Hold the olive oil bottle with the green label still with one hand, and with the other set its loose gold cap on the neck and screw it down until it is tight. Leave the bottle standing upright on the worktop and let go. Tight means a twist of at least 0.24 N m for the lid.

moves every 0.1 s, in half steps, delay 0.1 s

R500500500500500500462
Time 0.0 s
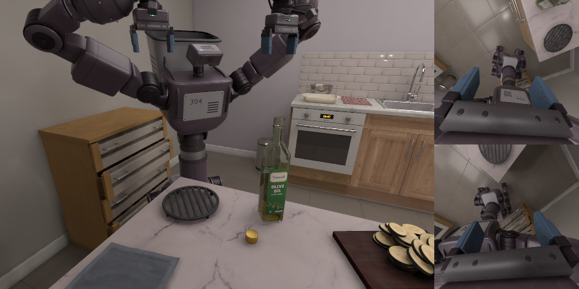C522 R450500444500600501411500454094e370485447 L550501456501600500411501454094e594473528

R505504496 L499502498
R511510488 L497506497
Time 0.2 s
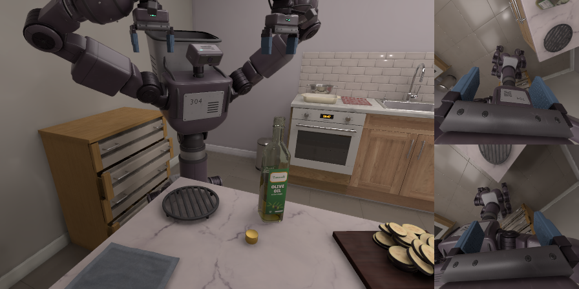C522 R450500444500600501411500454094e370485447 L550501456501600500411501454094e594473528

R523522475e516504480 L496516495
R537536460500498500500 L495526491497502499500
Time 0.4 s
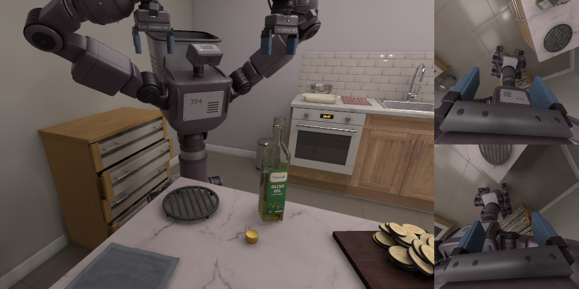C522 R452502442500600501411500454080e370485447 L550502456501600500411501454094e594473528

R553550444500496500500 L492538484490504497500
R565560431500492500500 L489546480486506496500
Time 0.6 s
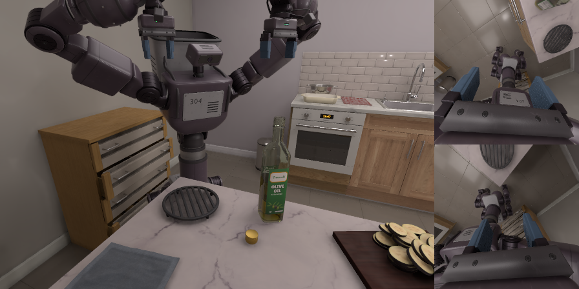C522 R456506438500600501412500453056e373485443 L549505455501600499411501455094e595474527

R571568423500490500500e556496460 L488556477481506494500
R574572420500488500500e562496460 L484566472475508494500
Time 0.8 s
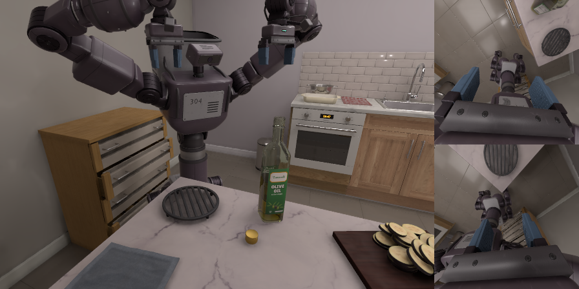C522 R463513430499600501413500451056e378485439 L548511453503600493410499457094e595475527

R574572420497488499500e568500458 L481572468472510493500
R576572419497490499500e571508455 L481574468470512491500
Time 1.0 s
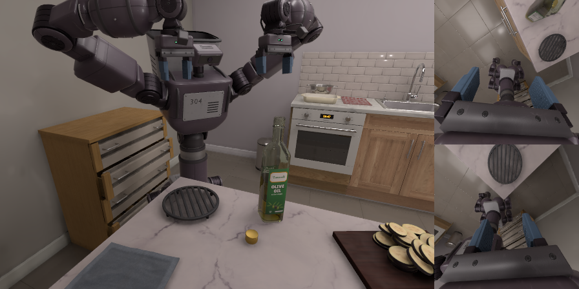C522 R471520422499600501415500447056e385485435 L546518450505598483408498460094e596476526

R576572419499490498500e576512455 L482574466470512491500
R576572419499488498500e580518456 L482576466470510491500
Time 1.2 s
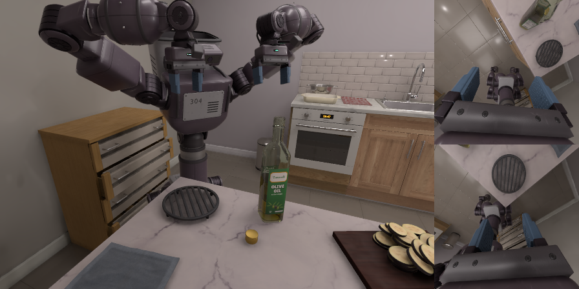C522 R479528413500600501417500444056e392485430 L544526446508596472407497464094e597478525

R576572417497488499500e583520459 L482576466470510491500
R576572417498488501500 L482574466470510491500
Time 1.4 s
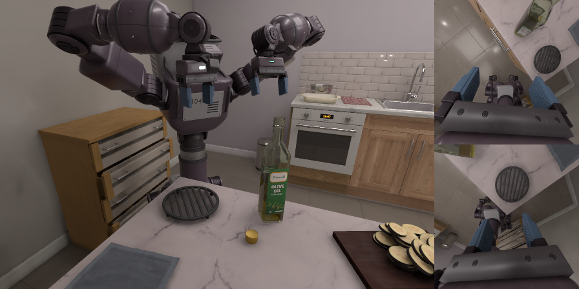C522 R487536405500600501420500440056e401487426 L542534442510592461405496468094e597479522

R574572420500488500500 L482572466470512491500
R573576423499488498500 L481574464471512491500e492522456
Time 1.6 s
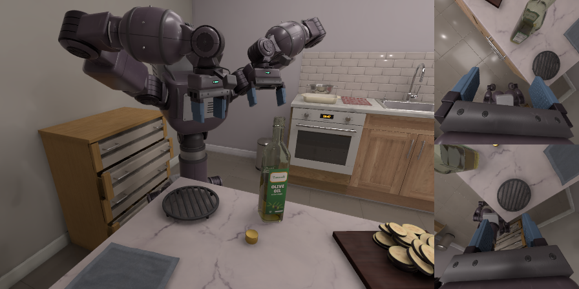C522 R495543396499600501422500437056e410490422 L540542439511587451404496472094e597481519

R571582423497490499500 L484574459471512491500
R568586426497490499500e585548476 L483570457470512491500
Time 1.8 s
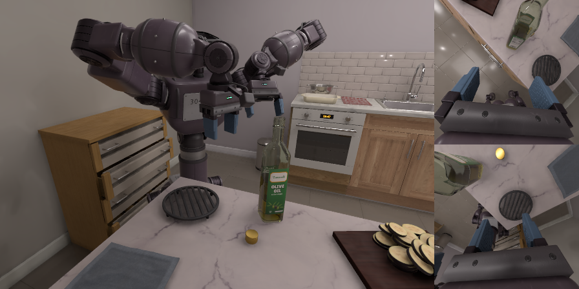C522 R502552388500600501425500434056e419495417 L538550435511581442403497477094e597484515

R564592434497488499500 L486566458470510491500
R559598442497490499500 L486562458470510491500
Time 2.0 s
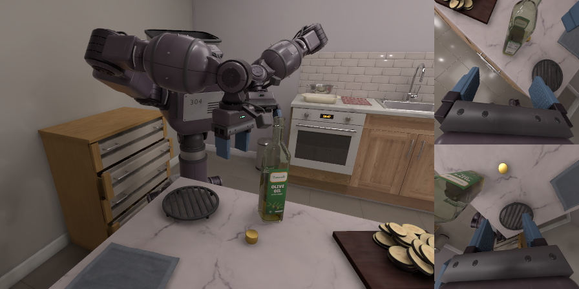C522 R509561381500600501427500431056e428500414 L536557430511574433402498481094e596488509

R548610448500492500500 L487558456475510494500
R540614455 L492550456479508494500
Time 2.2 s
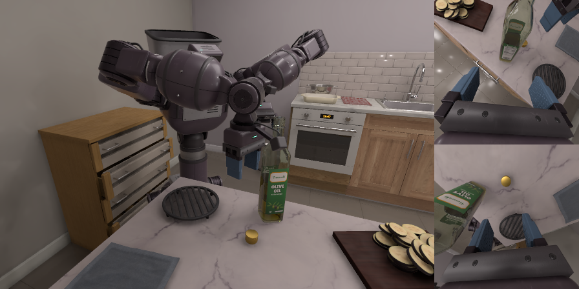C522 R515572375500600500430500429056e437507412 L535564426511566425401499485094e596493503

R530608469 L497536461486504496500
R518592483e533552497 L497524467493502498500e490522476
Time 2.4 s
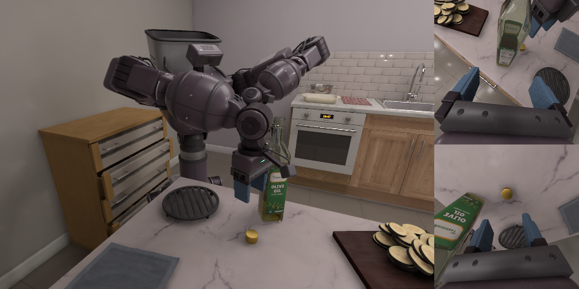C522 R519584371499600501431500428056e444516411 L534569421510561421401500488094e596499498

R508568491 L498514475497502499500
R503544497 L499510485
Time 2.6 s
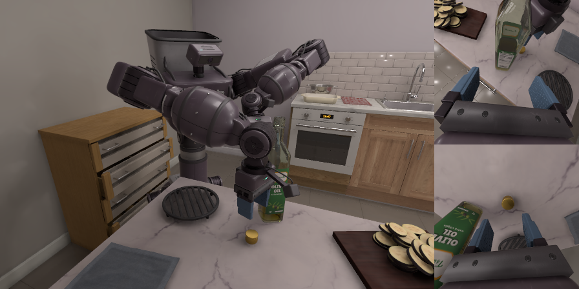C522 R520593369499600501431500428056e447522410 L534571417510559420401500488094e595502496

R502526499 L504506492
hold
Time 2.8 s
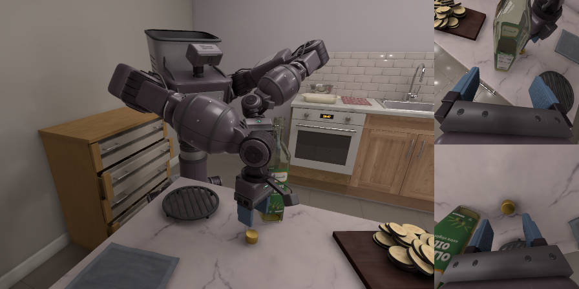C522 R520597369500600500431500428056e449525410 L534572416509559420401500488094e594503494

hold
L498498501
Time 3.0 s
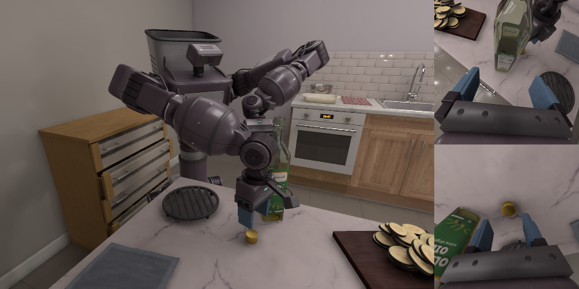C522 R520598369500600500431500428056e449526410 L534572416509559420401500488094e594503494

hold
hold
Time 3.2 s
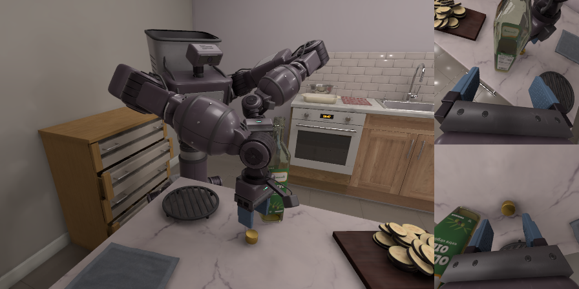C522 R520598369500600500431500428056e449526410 L534571416509559420401500488094e594503494

hold
hold
R499504498500498500494 L502504493
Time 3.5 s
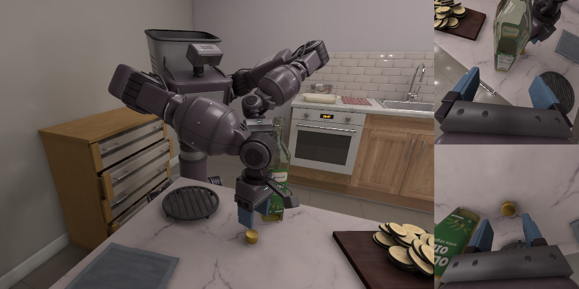C522 R520598369500600500431500428056e449526410 L534572416509559420401500488094e594503494

R499510498 L504510486
R497522497500500500500 L506518473
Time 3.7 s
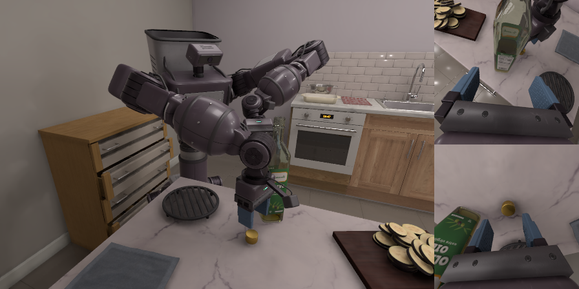C522 R520598369500600500431500428056e449526410 L534572416509559420401500488094e594503494

R496530495 L509522459
R496540495 L510528444499500498500
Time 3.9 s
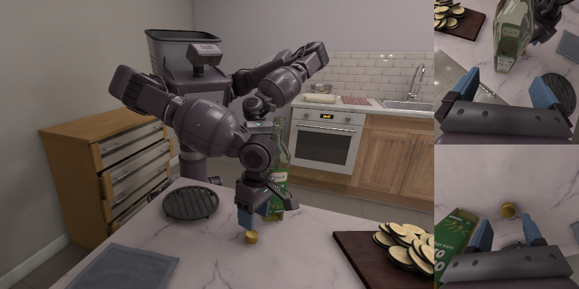C522 R520600369500600500431500427056e449527410 L535573413509559420401500488094e593505493

R499546496502500499500 L512530435
R499544498 L509528438e480524471
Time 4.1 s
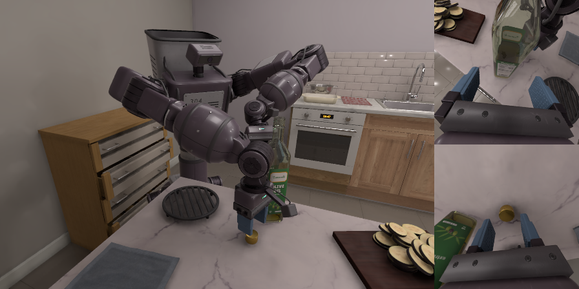C522 R520604368500600500431500428050e449530410 L536576407510559420401500488094e592508490

R500536500500500500490 L505520447498500501484e482518477
R501524502 L503510465
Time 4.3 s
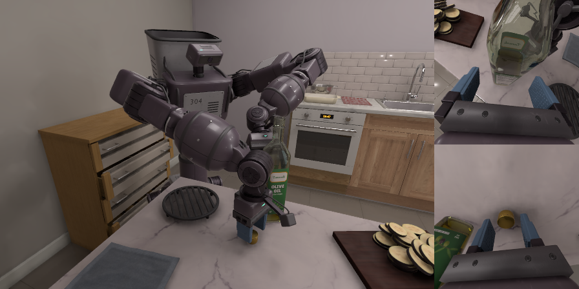C522 R520609368500600501431501428050e450533410 L537580400510559420401501488094e590511487

R501516502 L504506480
L501506491
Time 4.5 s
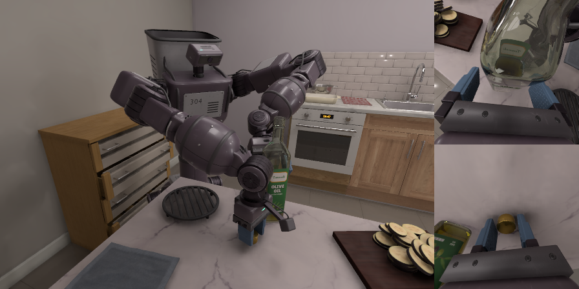C522 R520612368500600501431500427040e451535410 L538581396510558419401501488094e588512485

R499502498
L500500500
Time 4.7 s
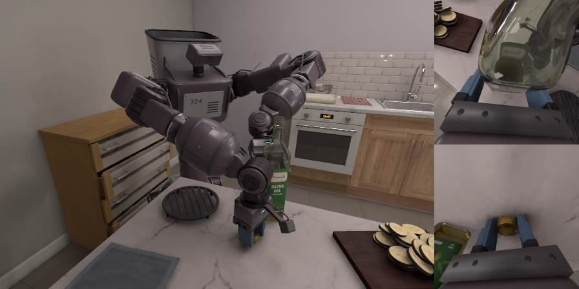C522 R520613368500600501431500427040e451535410 L538581395510558419401501488078e588513485

R500498500500500500489 L500498500500500500478
R500500500
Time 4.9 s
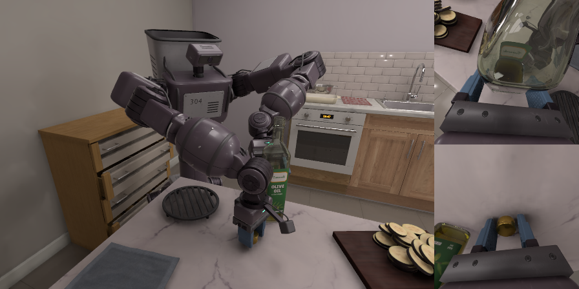C522 R520613368500600501431500428040e451535410 L538581395510558419401501488078e588513485

hold
hold
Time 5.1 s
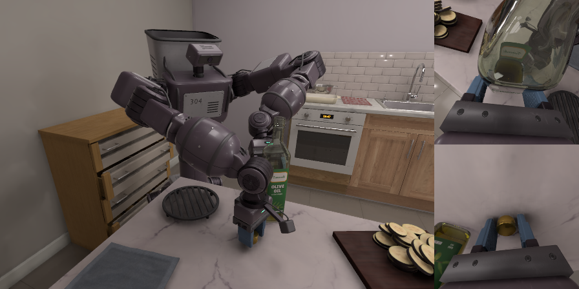C522 R520612368500600501431500427040e451535410 L538581395510558419401501488065e588513485

hold
hold
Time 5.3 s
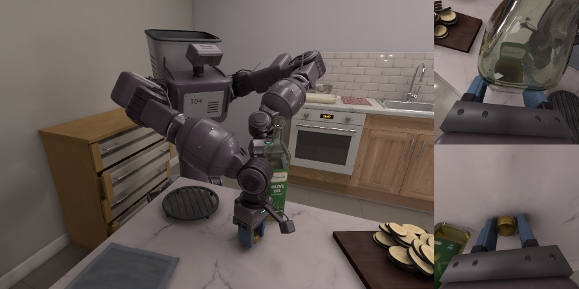C522 R520613368500600501431500427040e451535410 L538581395510558419401501488065e588513485

hold
hold
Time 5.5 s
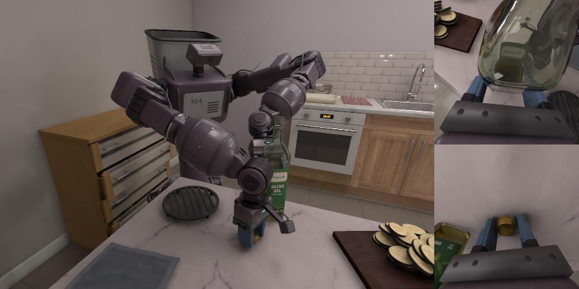C522 R520613368500600501431500427040e451535410 L538581395510558419401501488065e588513485

hold
hold
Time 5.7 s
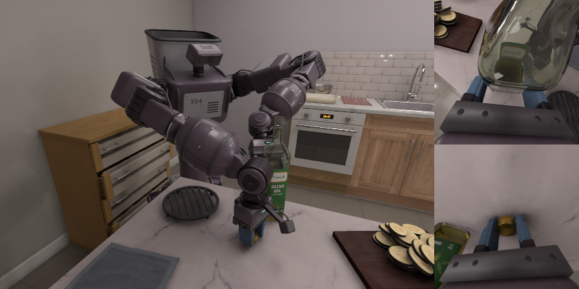C522 R520613368500600501431500427034e451535410 L538581395510558419401501488065e588513485

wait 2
R500490500
R500476500
R500452500
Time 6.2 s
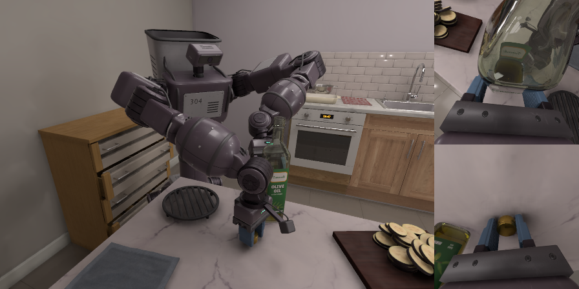C522 R520612368500600501431500427034e451535410 L538581395510558419401501488065e588513485

R501430502
R501406504e489442504
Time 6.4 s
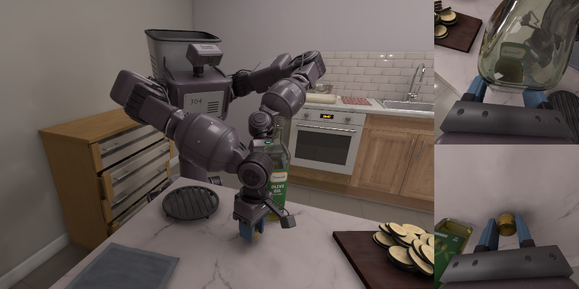C522 R520607368500600501431500428034e450532410 L538581395510558419401501488065e588513485

R501390504e490432508
R503380503
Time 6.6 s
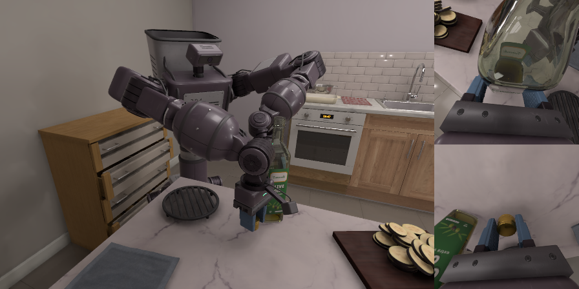C522 R520598368500600501431500428034e449526410 L538581395510558419401501488065e588513485

R504376505
R504374505500502500500
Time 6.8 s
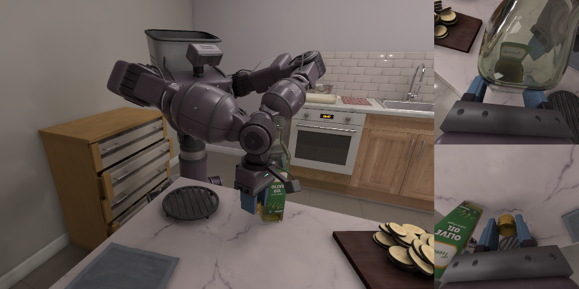C522 R520585369500600501431500427034e448519411 L538581395510558419401501488065e588513485

R504376505
R503376503500502500500
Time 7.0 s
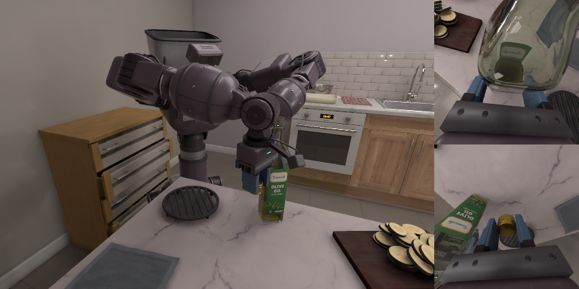C522 R521572369500600501431501428034e447513412 L538581395510558419401501488065e588513485

R503376503500502500500e510444522
R505376509500502500500e517442526
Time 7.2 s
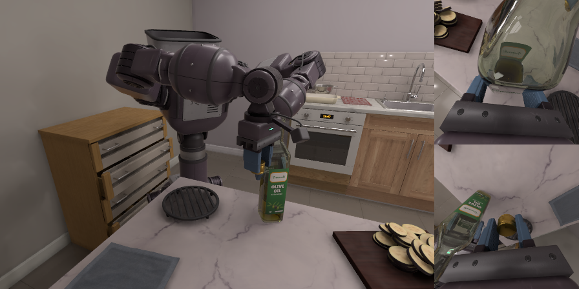C522 R521559370500600501430501428034e447508414 L538581395510558419401501488065e588513485

R509380514501502502500
R520398527500502500500
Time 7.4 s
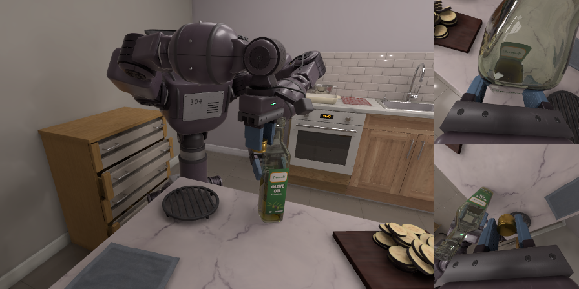C522 R521546370500600501430501429034e448502417 L538581395510558419401501488065e588513485

R532424544500502500500
R545454563
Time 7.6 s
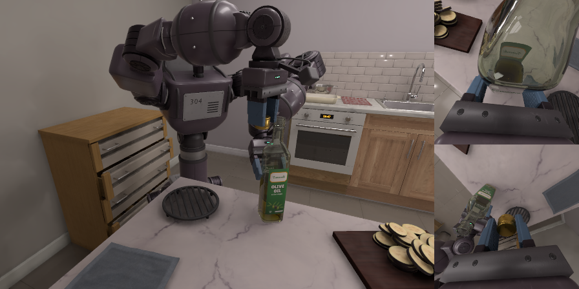C522 R523534373500600501429501429034e451497419 L538581395510558419401501488065e588513485

R552478573500502500500
R550502572
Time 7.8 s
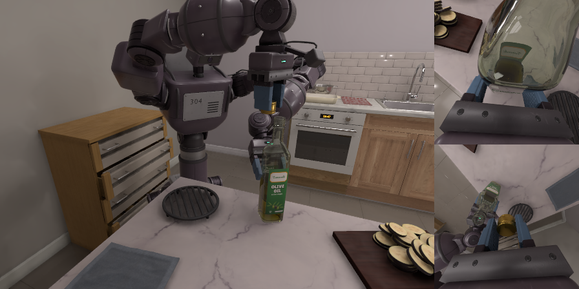C522 R527528379500600501429501430034e453494422 L538581395510558419401501488065e588513485

R541516558
R524526534
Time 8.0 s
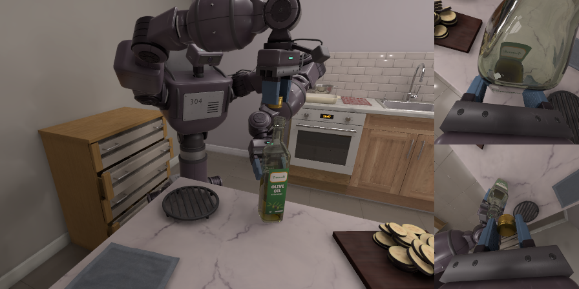C522 R533528387500600500428500430034e455493423 L538581395510558419401501488065e588513484

R511524515
R501514504e500498500
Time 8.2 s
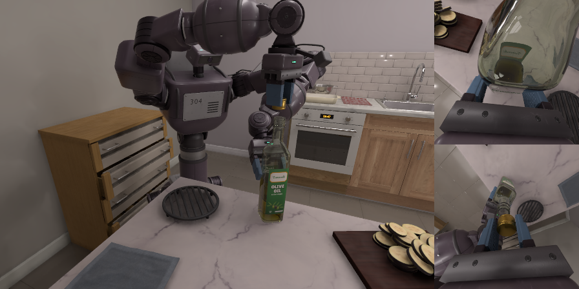C522 R536530391500600500428500430034e456493423 L538581395510558419401501488065e588513484

R500504500
hold
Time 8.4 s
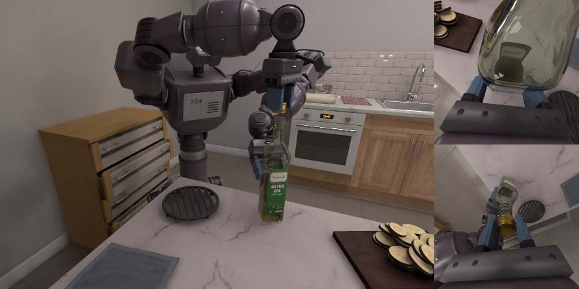C522 R536532392500600501428501430034e456493423 L538581395510558419401501488065e588513485

hold
hold
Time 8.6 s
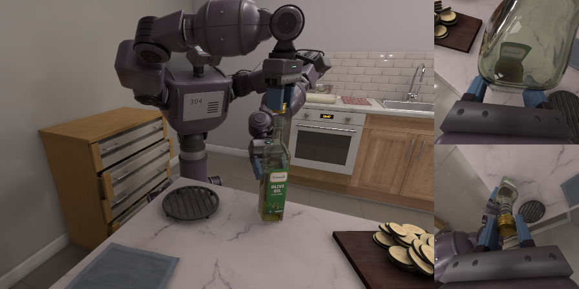C522 R536532392500600501428501430034e456493424 L538581395510558419401501488065e588513485

R504512499
R508524497
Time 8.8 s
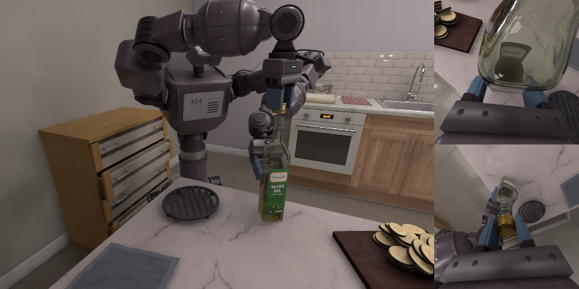C522 R536532392500600501428501430034e456493424 L538581395510558419401501488065e588513485

R508526497
R502518499
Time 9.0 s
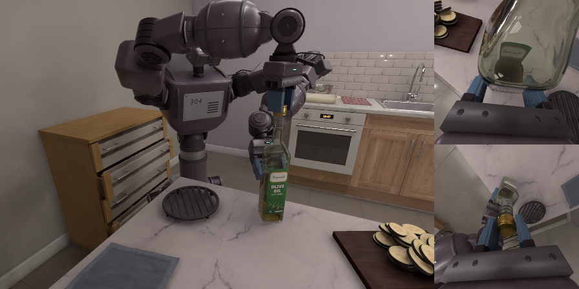C522 R537535392500600501428501430034e457494423 L538581395510558419401501488065e588513485

R498510501
hold
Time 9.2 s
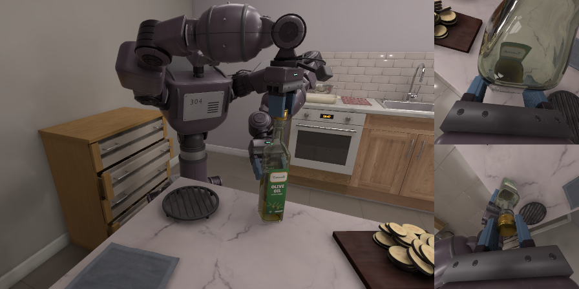C522 R538537391500600501428501430034e457495423 L538581395510558419401501488065e588513485

R502502499
R504500499
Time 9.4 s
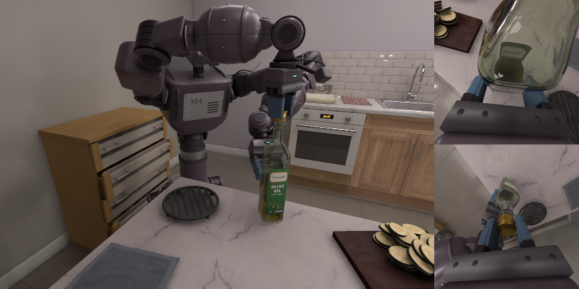C522 R537537392500600501428501430034e457495422 L538581395510558419401501488065e588513485

R501502497
hold
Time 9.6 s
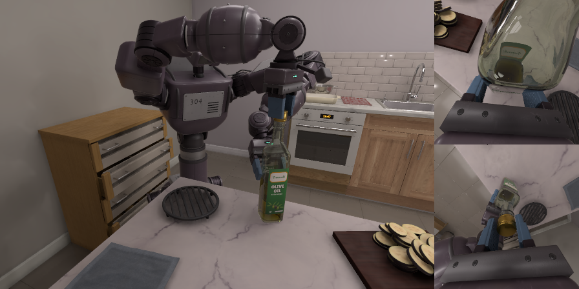C522 R538537391500600501428501430034e457495423 L538581395510558419401500488065e588513485

R497504499
R499504503
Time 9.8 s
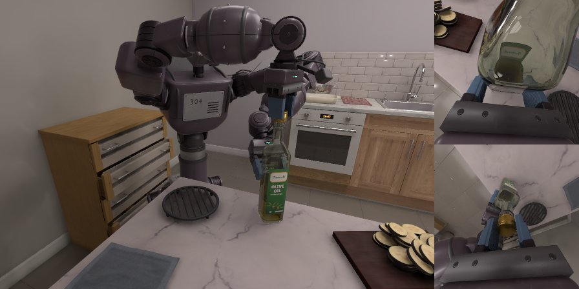C522 R538538391500600501428501430034e457495422 L538581395510558419401501488065e588513485

hold
R500500500
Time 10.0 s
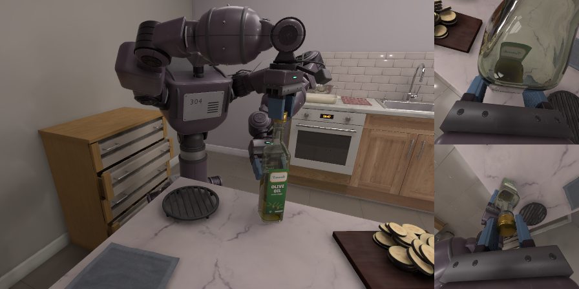C522 R537538391500600501428501430034e457495422 L538581395510558419401501488065e588513485

hold
hold
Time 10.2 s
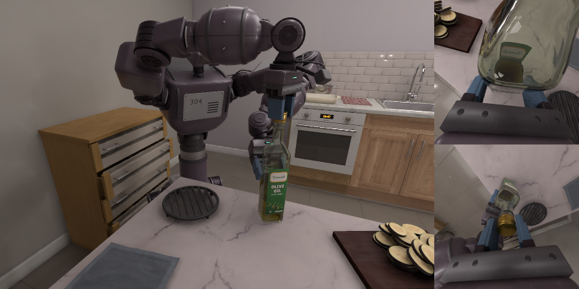C522 R537538391500600501428501430034e457495422 L538581395510558419401501488065e588513485

R500510500
R500516500
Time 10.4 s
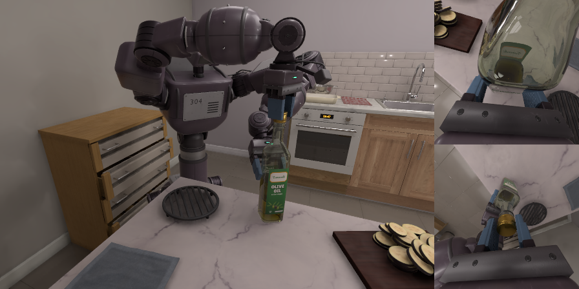C522 R537538391500600501428501430034e457495422 L538581395510558419401501488065e588513485

R500516500
R500510500500504500500
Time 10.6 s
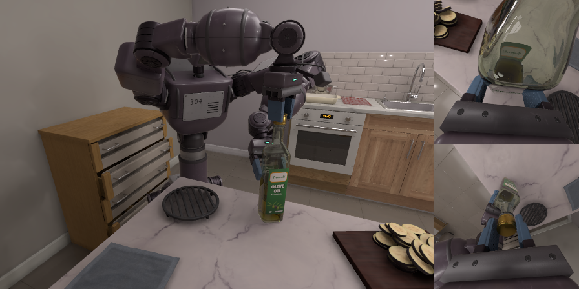C522 R537540392500600501428501430034e457496422 L538581395510558419401501488065e588513485

R500506500500520500500
R501506497500542500500
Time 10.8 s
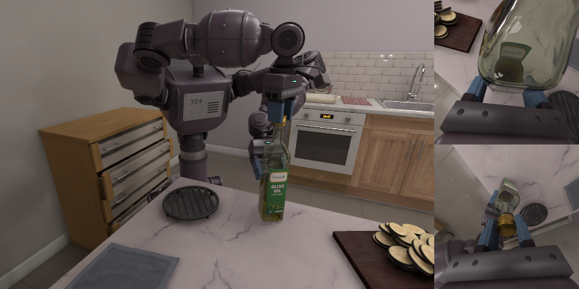C522 R537540392500600501428501431034e456496422 L538581395510558419401501488065e588513485

R499506498500572500500e503488508
R499506498500600500500
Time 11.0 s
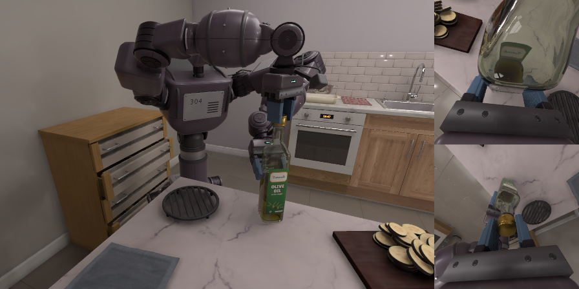C522 R537540392500600501419500441034e457496422 L538581395510558419401501488065e588513485

R500508500500614500500
R499506498500616500500e504482511
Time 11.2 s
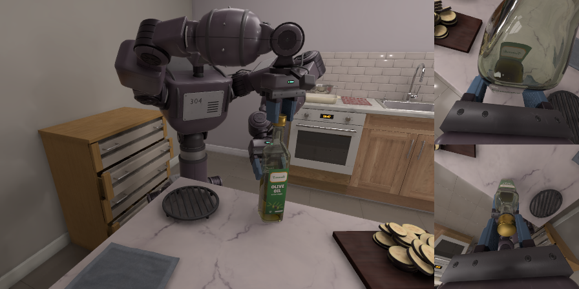C522 R537540392500600501404500472034e457494423 L538581395510558419401501488065e588513485

R499506498500616500500
R499506498500616500500e509480514
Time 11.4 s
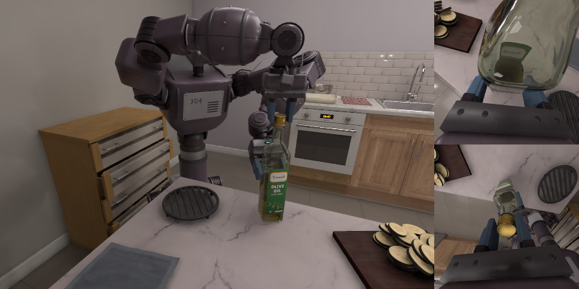C522 R537540392500600501401500514034e458492424 L538581395510558419401501488065e588513485

R499508498500616500500
R498508501500616500500
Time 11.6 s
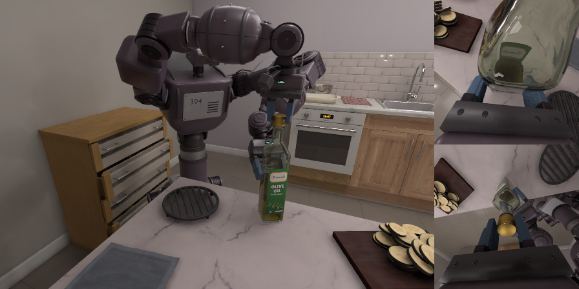C522 R537540392500600501415500553034e458490426 L538581395510558419401501488065e588513484

R497508499500616500500e510480516
R499508498500616500500e510480518
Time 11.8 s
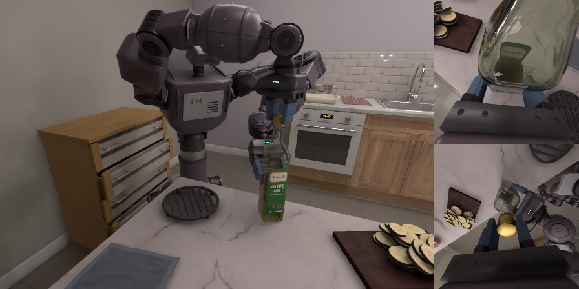C522 R537541392500600500444500583034e459488427 L538581395510558419401501488065e588513484

R500508500500616500500e515480518
R500508500500616500500e511480520
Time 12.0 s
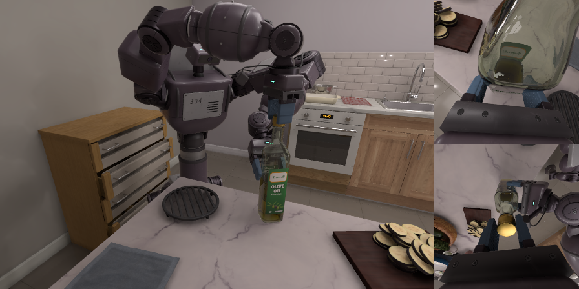C522 R537541392500600501482499598034e460486429 L538581395510558419401501488065e588513484

R500508500500616500500e513482519
R498508501500616500500e513482519
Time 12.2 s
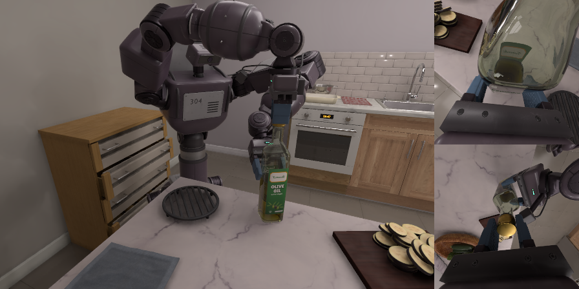C522 R537541392500600501524499597034e461484431 L538581395510558419401501488065e588513484

R500508500500616500500e518480523
R500508500501616502500
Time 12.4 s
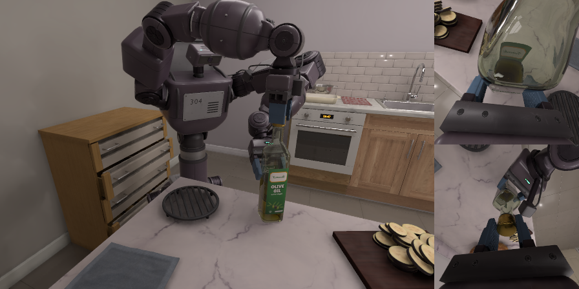C522 R537541392501600501561499579034e462482433 L538581395510558419401501488065e588513484

R500508500501618502500
R500508500500618500500
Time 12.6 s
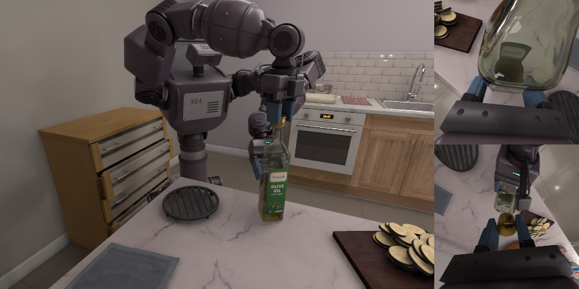C522 R537541392500600501588499547034e464480436 L538581395510558419401501488065e588513484

R498508501500616500500e522484528
R500508500500614500500e522486528
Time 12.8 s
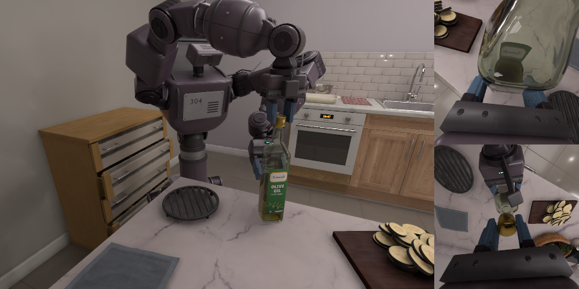C522 R537541392500600501600499507034e466479438 L538581395510558419401501488065e588513485

R502508499501604502500e506500506
R500506500501592502500e492510484
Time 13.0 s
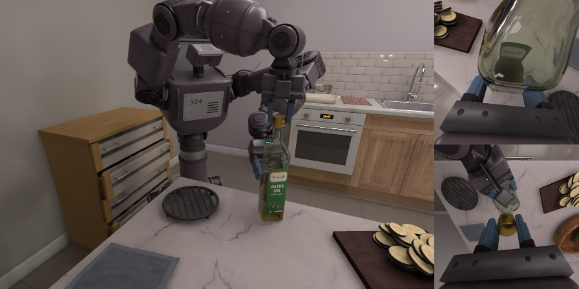C522 R537541392501600501594500466034e468477441 L538581395510558419401501488065e588513484

R499506498500572500500e482512479
R500506500500552500500e487512479
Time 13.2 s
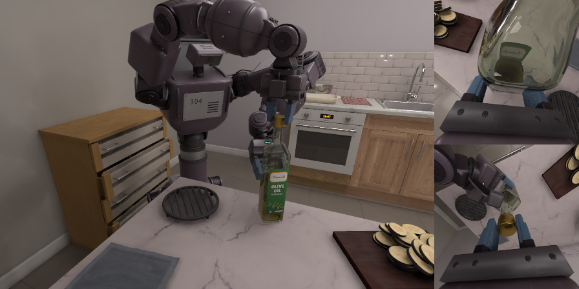C522 R537541392500600501578500437034e468478440 L538581395510558419401501488065e588513485

R500506500500536500500
R500506500500526500500e494506489
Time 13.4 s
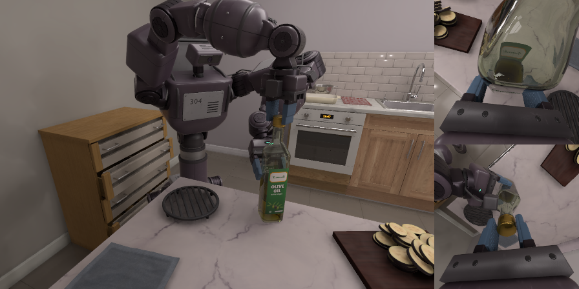C522 R537541392500600500565500424034e466479438 L538581395509558419401501489065e588513485

R500506500500516500500
R499506498
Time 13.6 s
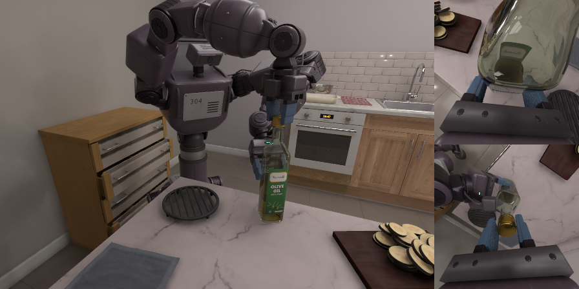C522 R538541392500600500558500419034e465480437 L538581395509558419401501490065e588513485

hold
hold
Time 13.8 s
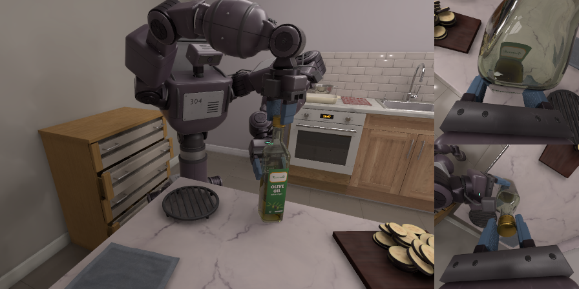C522 R538541392500600500556500417034e465480437 L538581395509558419400501490065e588513485

hold
R500500500500500500500
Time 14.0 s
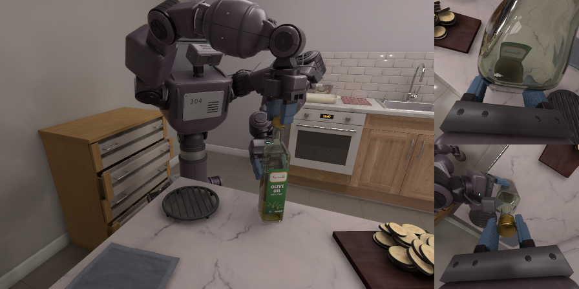C522 R538541392500600500556500417033e465480437 L538581395509558419401501490065e588513485

hold
hold
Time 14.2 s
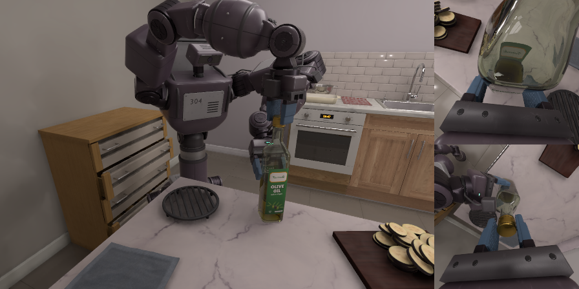C522 R538541392500600500557500418033e465480437 L538581395509558419401501490065e588513485

hold
R500500500500502500512 L500500500500498500514
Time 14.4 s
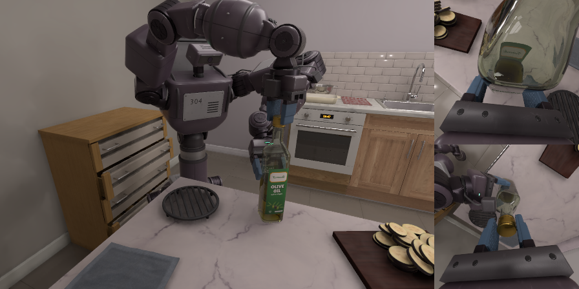C522 R538541392500600500557500418033e465480437 L538581395509558419401501489065e588513485

hold
hold
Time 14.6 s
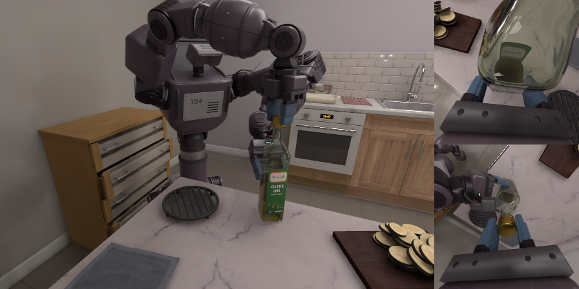C522 R538541392500600500557500418033e465480437 L538581395509558419401501489065e588513485

hold
L500502500
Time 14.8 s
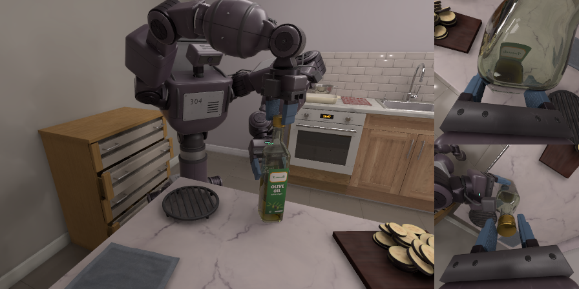C522 R538541392500600500557500418045e465480437 L538581395509558419401501489077e588513485

hold
R499502498500502500540 L501502502500500500515
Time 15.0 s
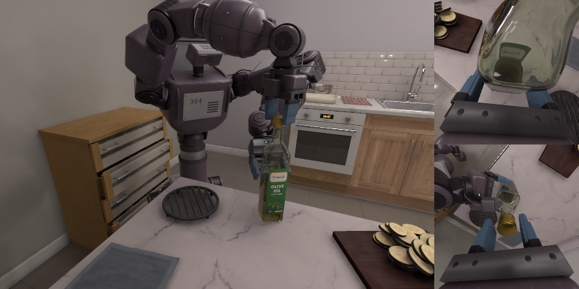C522 R538541392500600500557500418045e465480437 L538581395510558419401501489079e588513485

R500498500500502500540 L499498511
R500488500502504499535e493504492 L498492524
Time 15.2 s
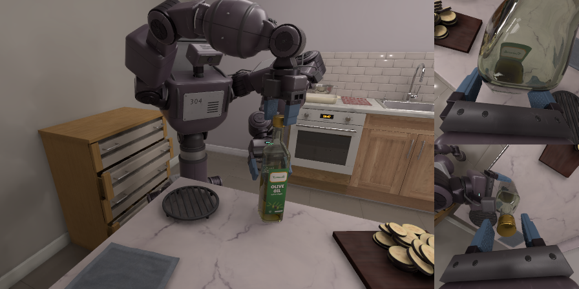C522 R538541392500600500556500417059e465480437 L538581395510558419401501489093e588513485

R500476500e487506487 L494484540
R499464498e483508487 L491480556
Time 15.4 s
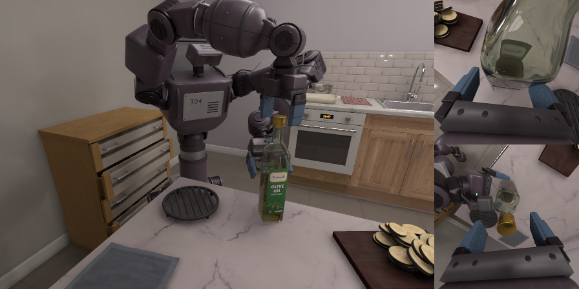C522 R538540392500600501555500417085e465480436 L538580397510558419401501489094e589512486

R500450500e492500494 L493474572
R501446502 L493470578
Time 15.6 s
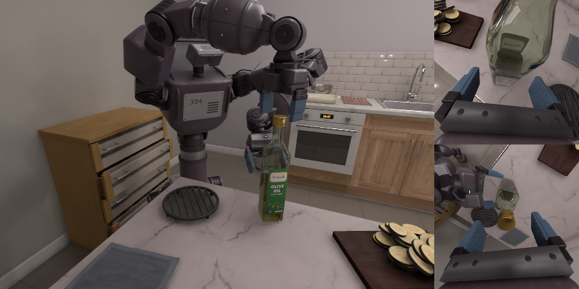C522 R537536391500600501555501416088e463481435 L537578403510558419401501489094e591510488

R501450502 L493474572
R500464500 L492482558
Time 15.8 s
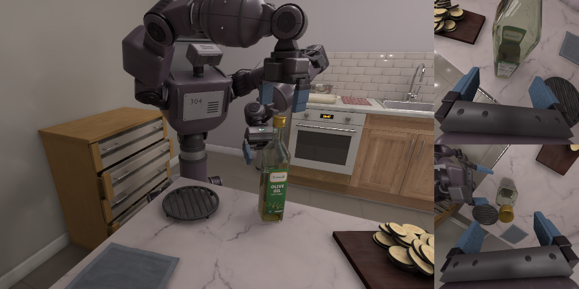C522 R537530392500600501555501416094e463480435 L536575411510558419401501489094e594507492

R499478496 L495490535
R499488498 L498494520
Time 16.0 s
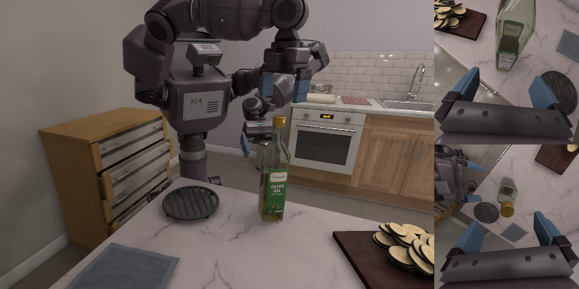C522 R537526392500600501555501416094e463480436 L535573418510558419401501489094e595505495

R501494502
L499498503
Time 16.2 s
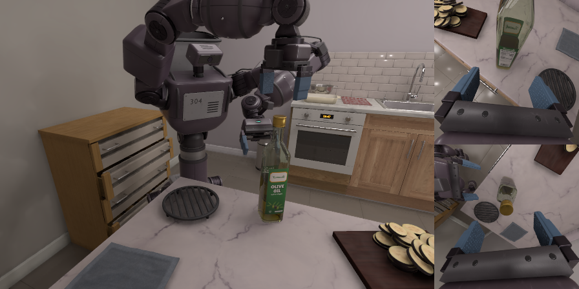C522 R537525392500600501555501416094e463479436 L535572420510558419401501489094e596504496

hold
hold
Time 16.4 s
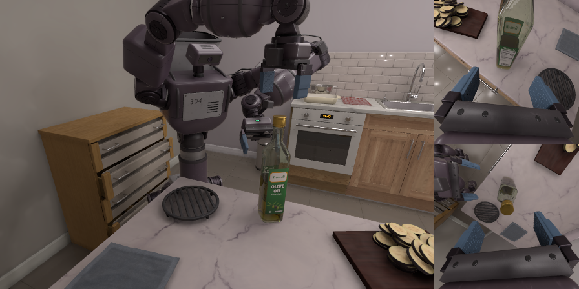C522 R537524392500600501555501416094e464479437 L535572421510558419401501489094e596504496

hold
R500498500
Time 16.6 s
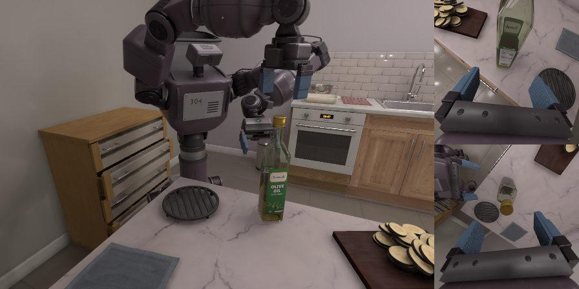C522 R538525392500600501555501416094e464479436 L535572420510558419401501489094e596504496

hold
hold
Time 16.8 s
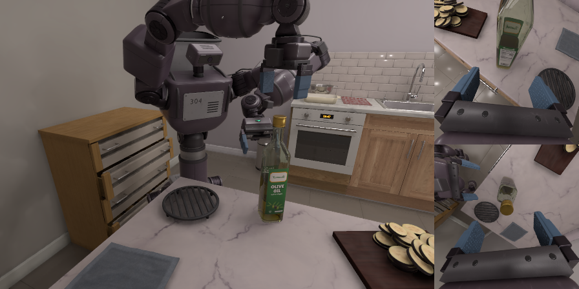C522 R537524392500600501555501416094e464479437 L535572421510558419401501489094e596504496

hold
hold
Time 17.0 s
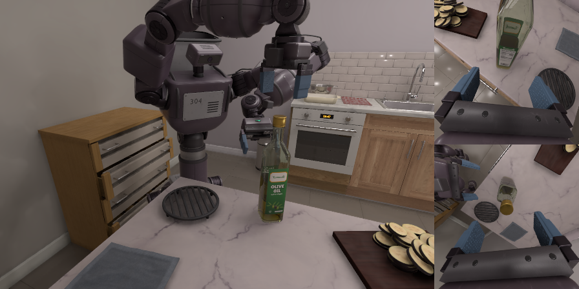C522 R537524392500600501555501416094e464479436 L535572420510558419401501489094e596504496

hold
hold
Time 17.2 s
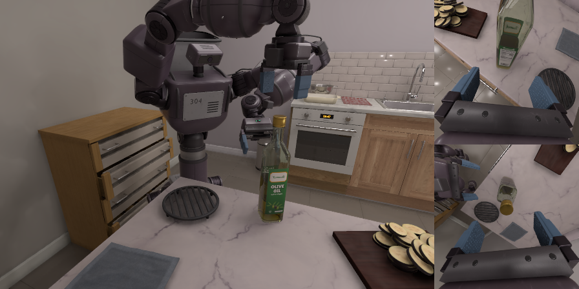C522 R537524392500600501555501416094e464479436 L535572420510558419401501489094e596504496

hold
hold
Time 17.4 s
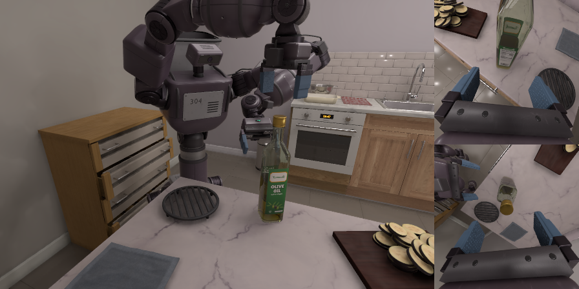C522 R537524392500600501555501416094e464479436 L535572420510558419401501489094e596504496

hold
hold
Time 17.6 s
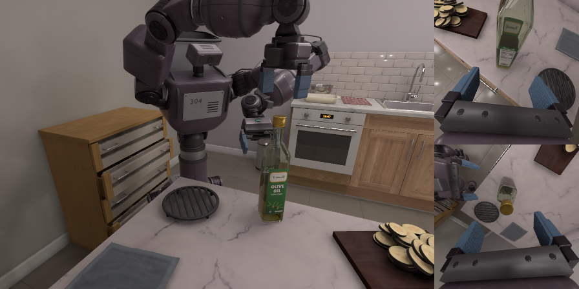C522 R537524392500600501555501416094e464479436 L535572420510558419401501489094e596504496

done
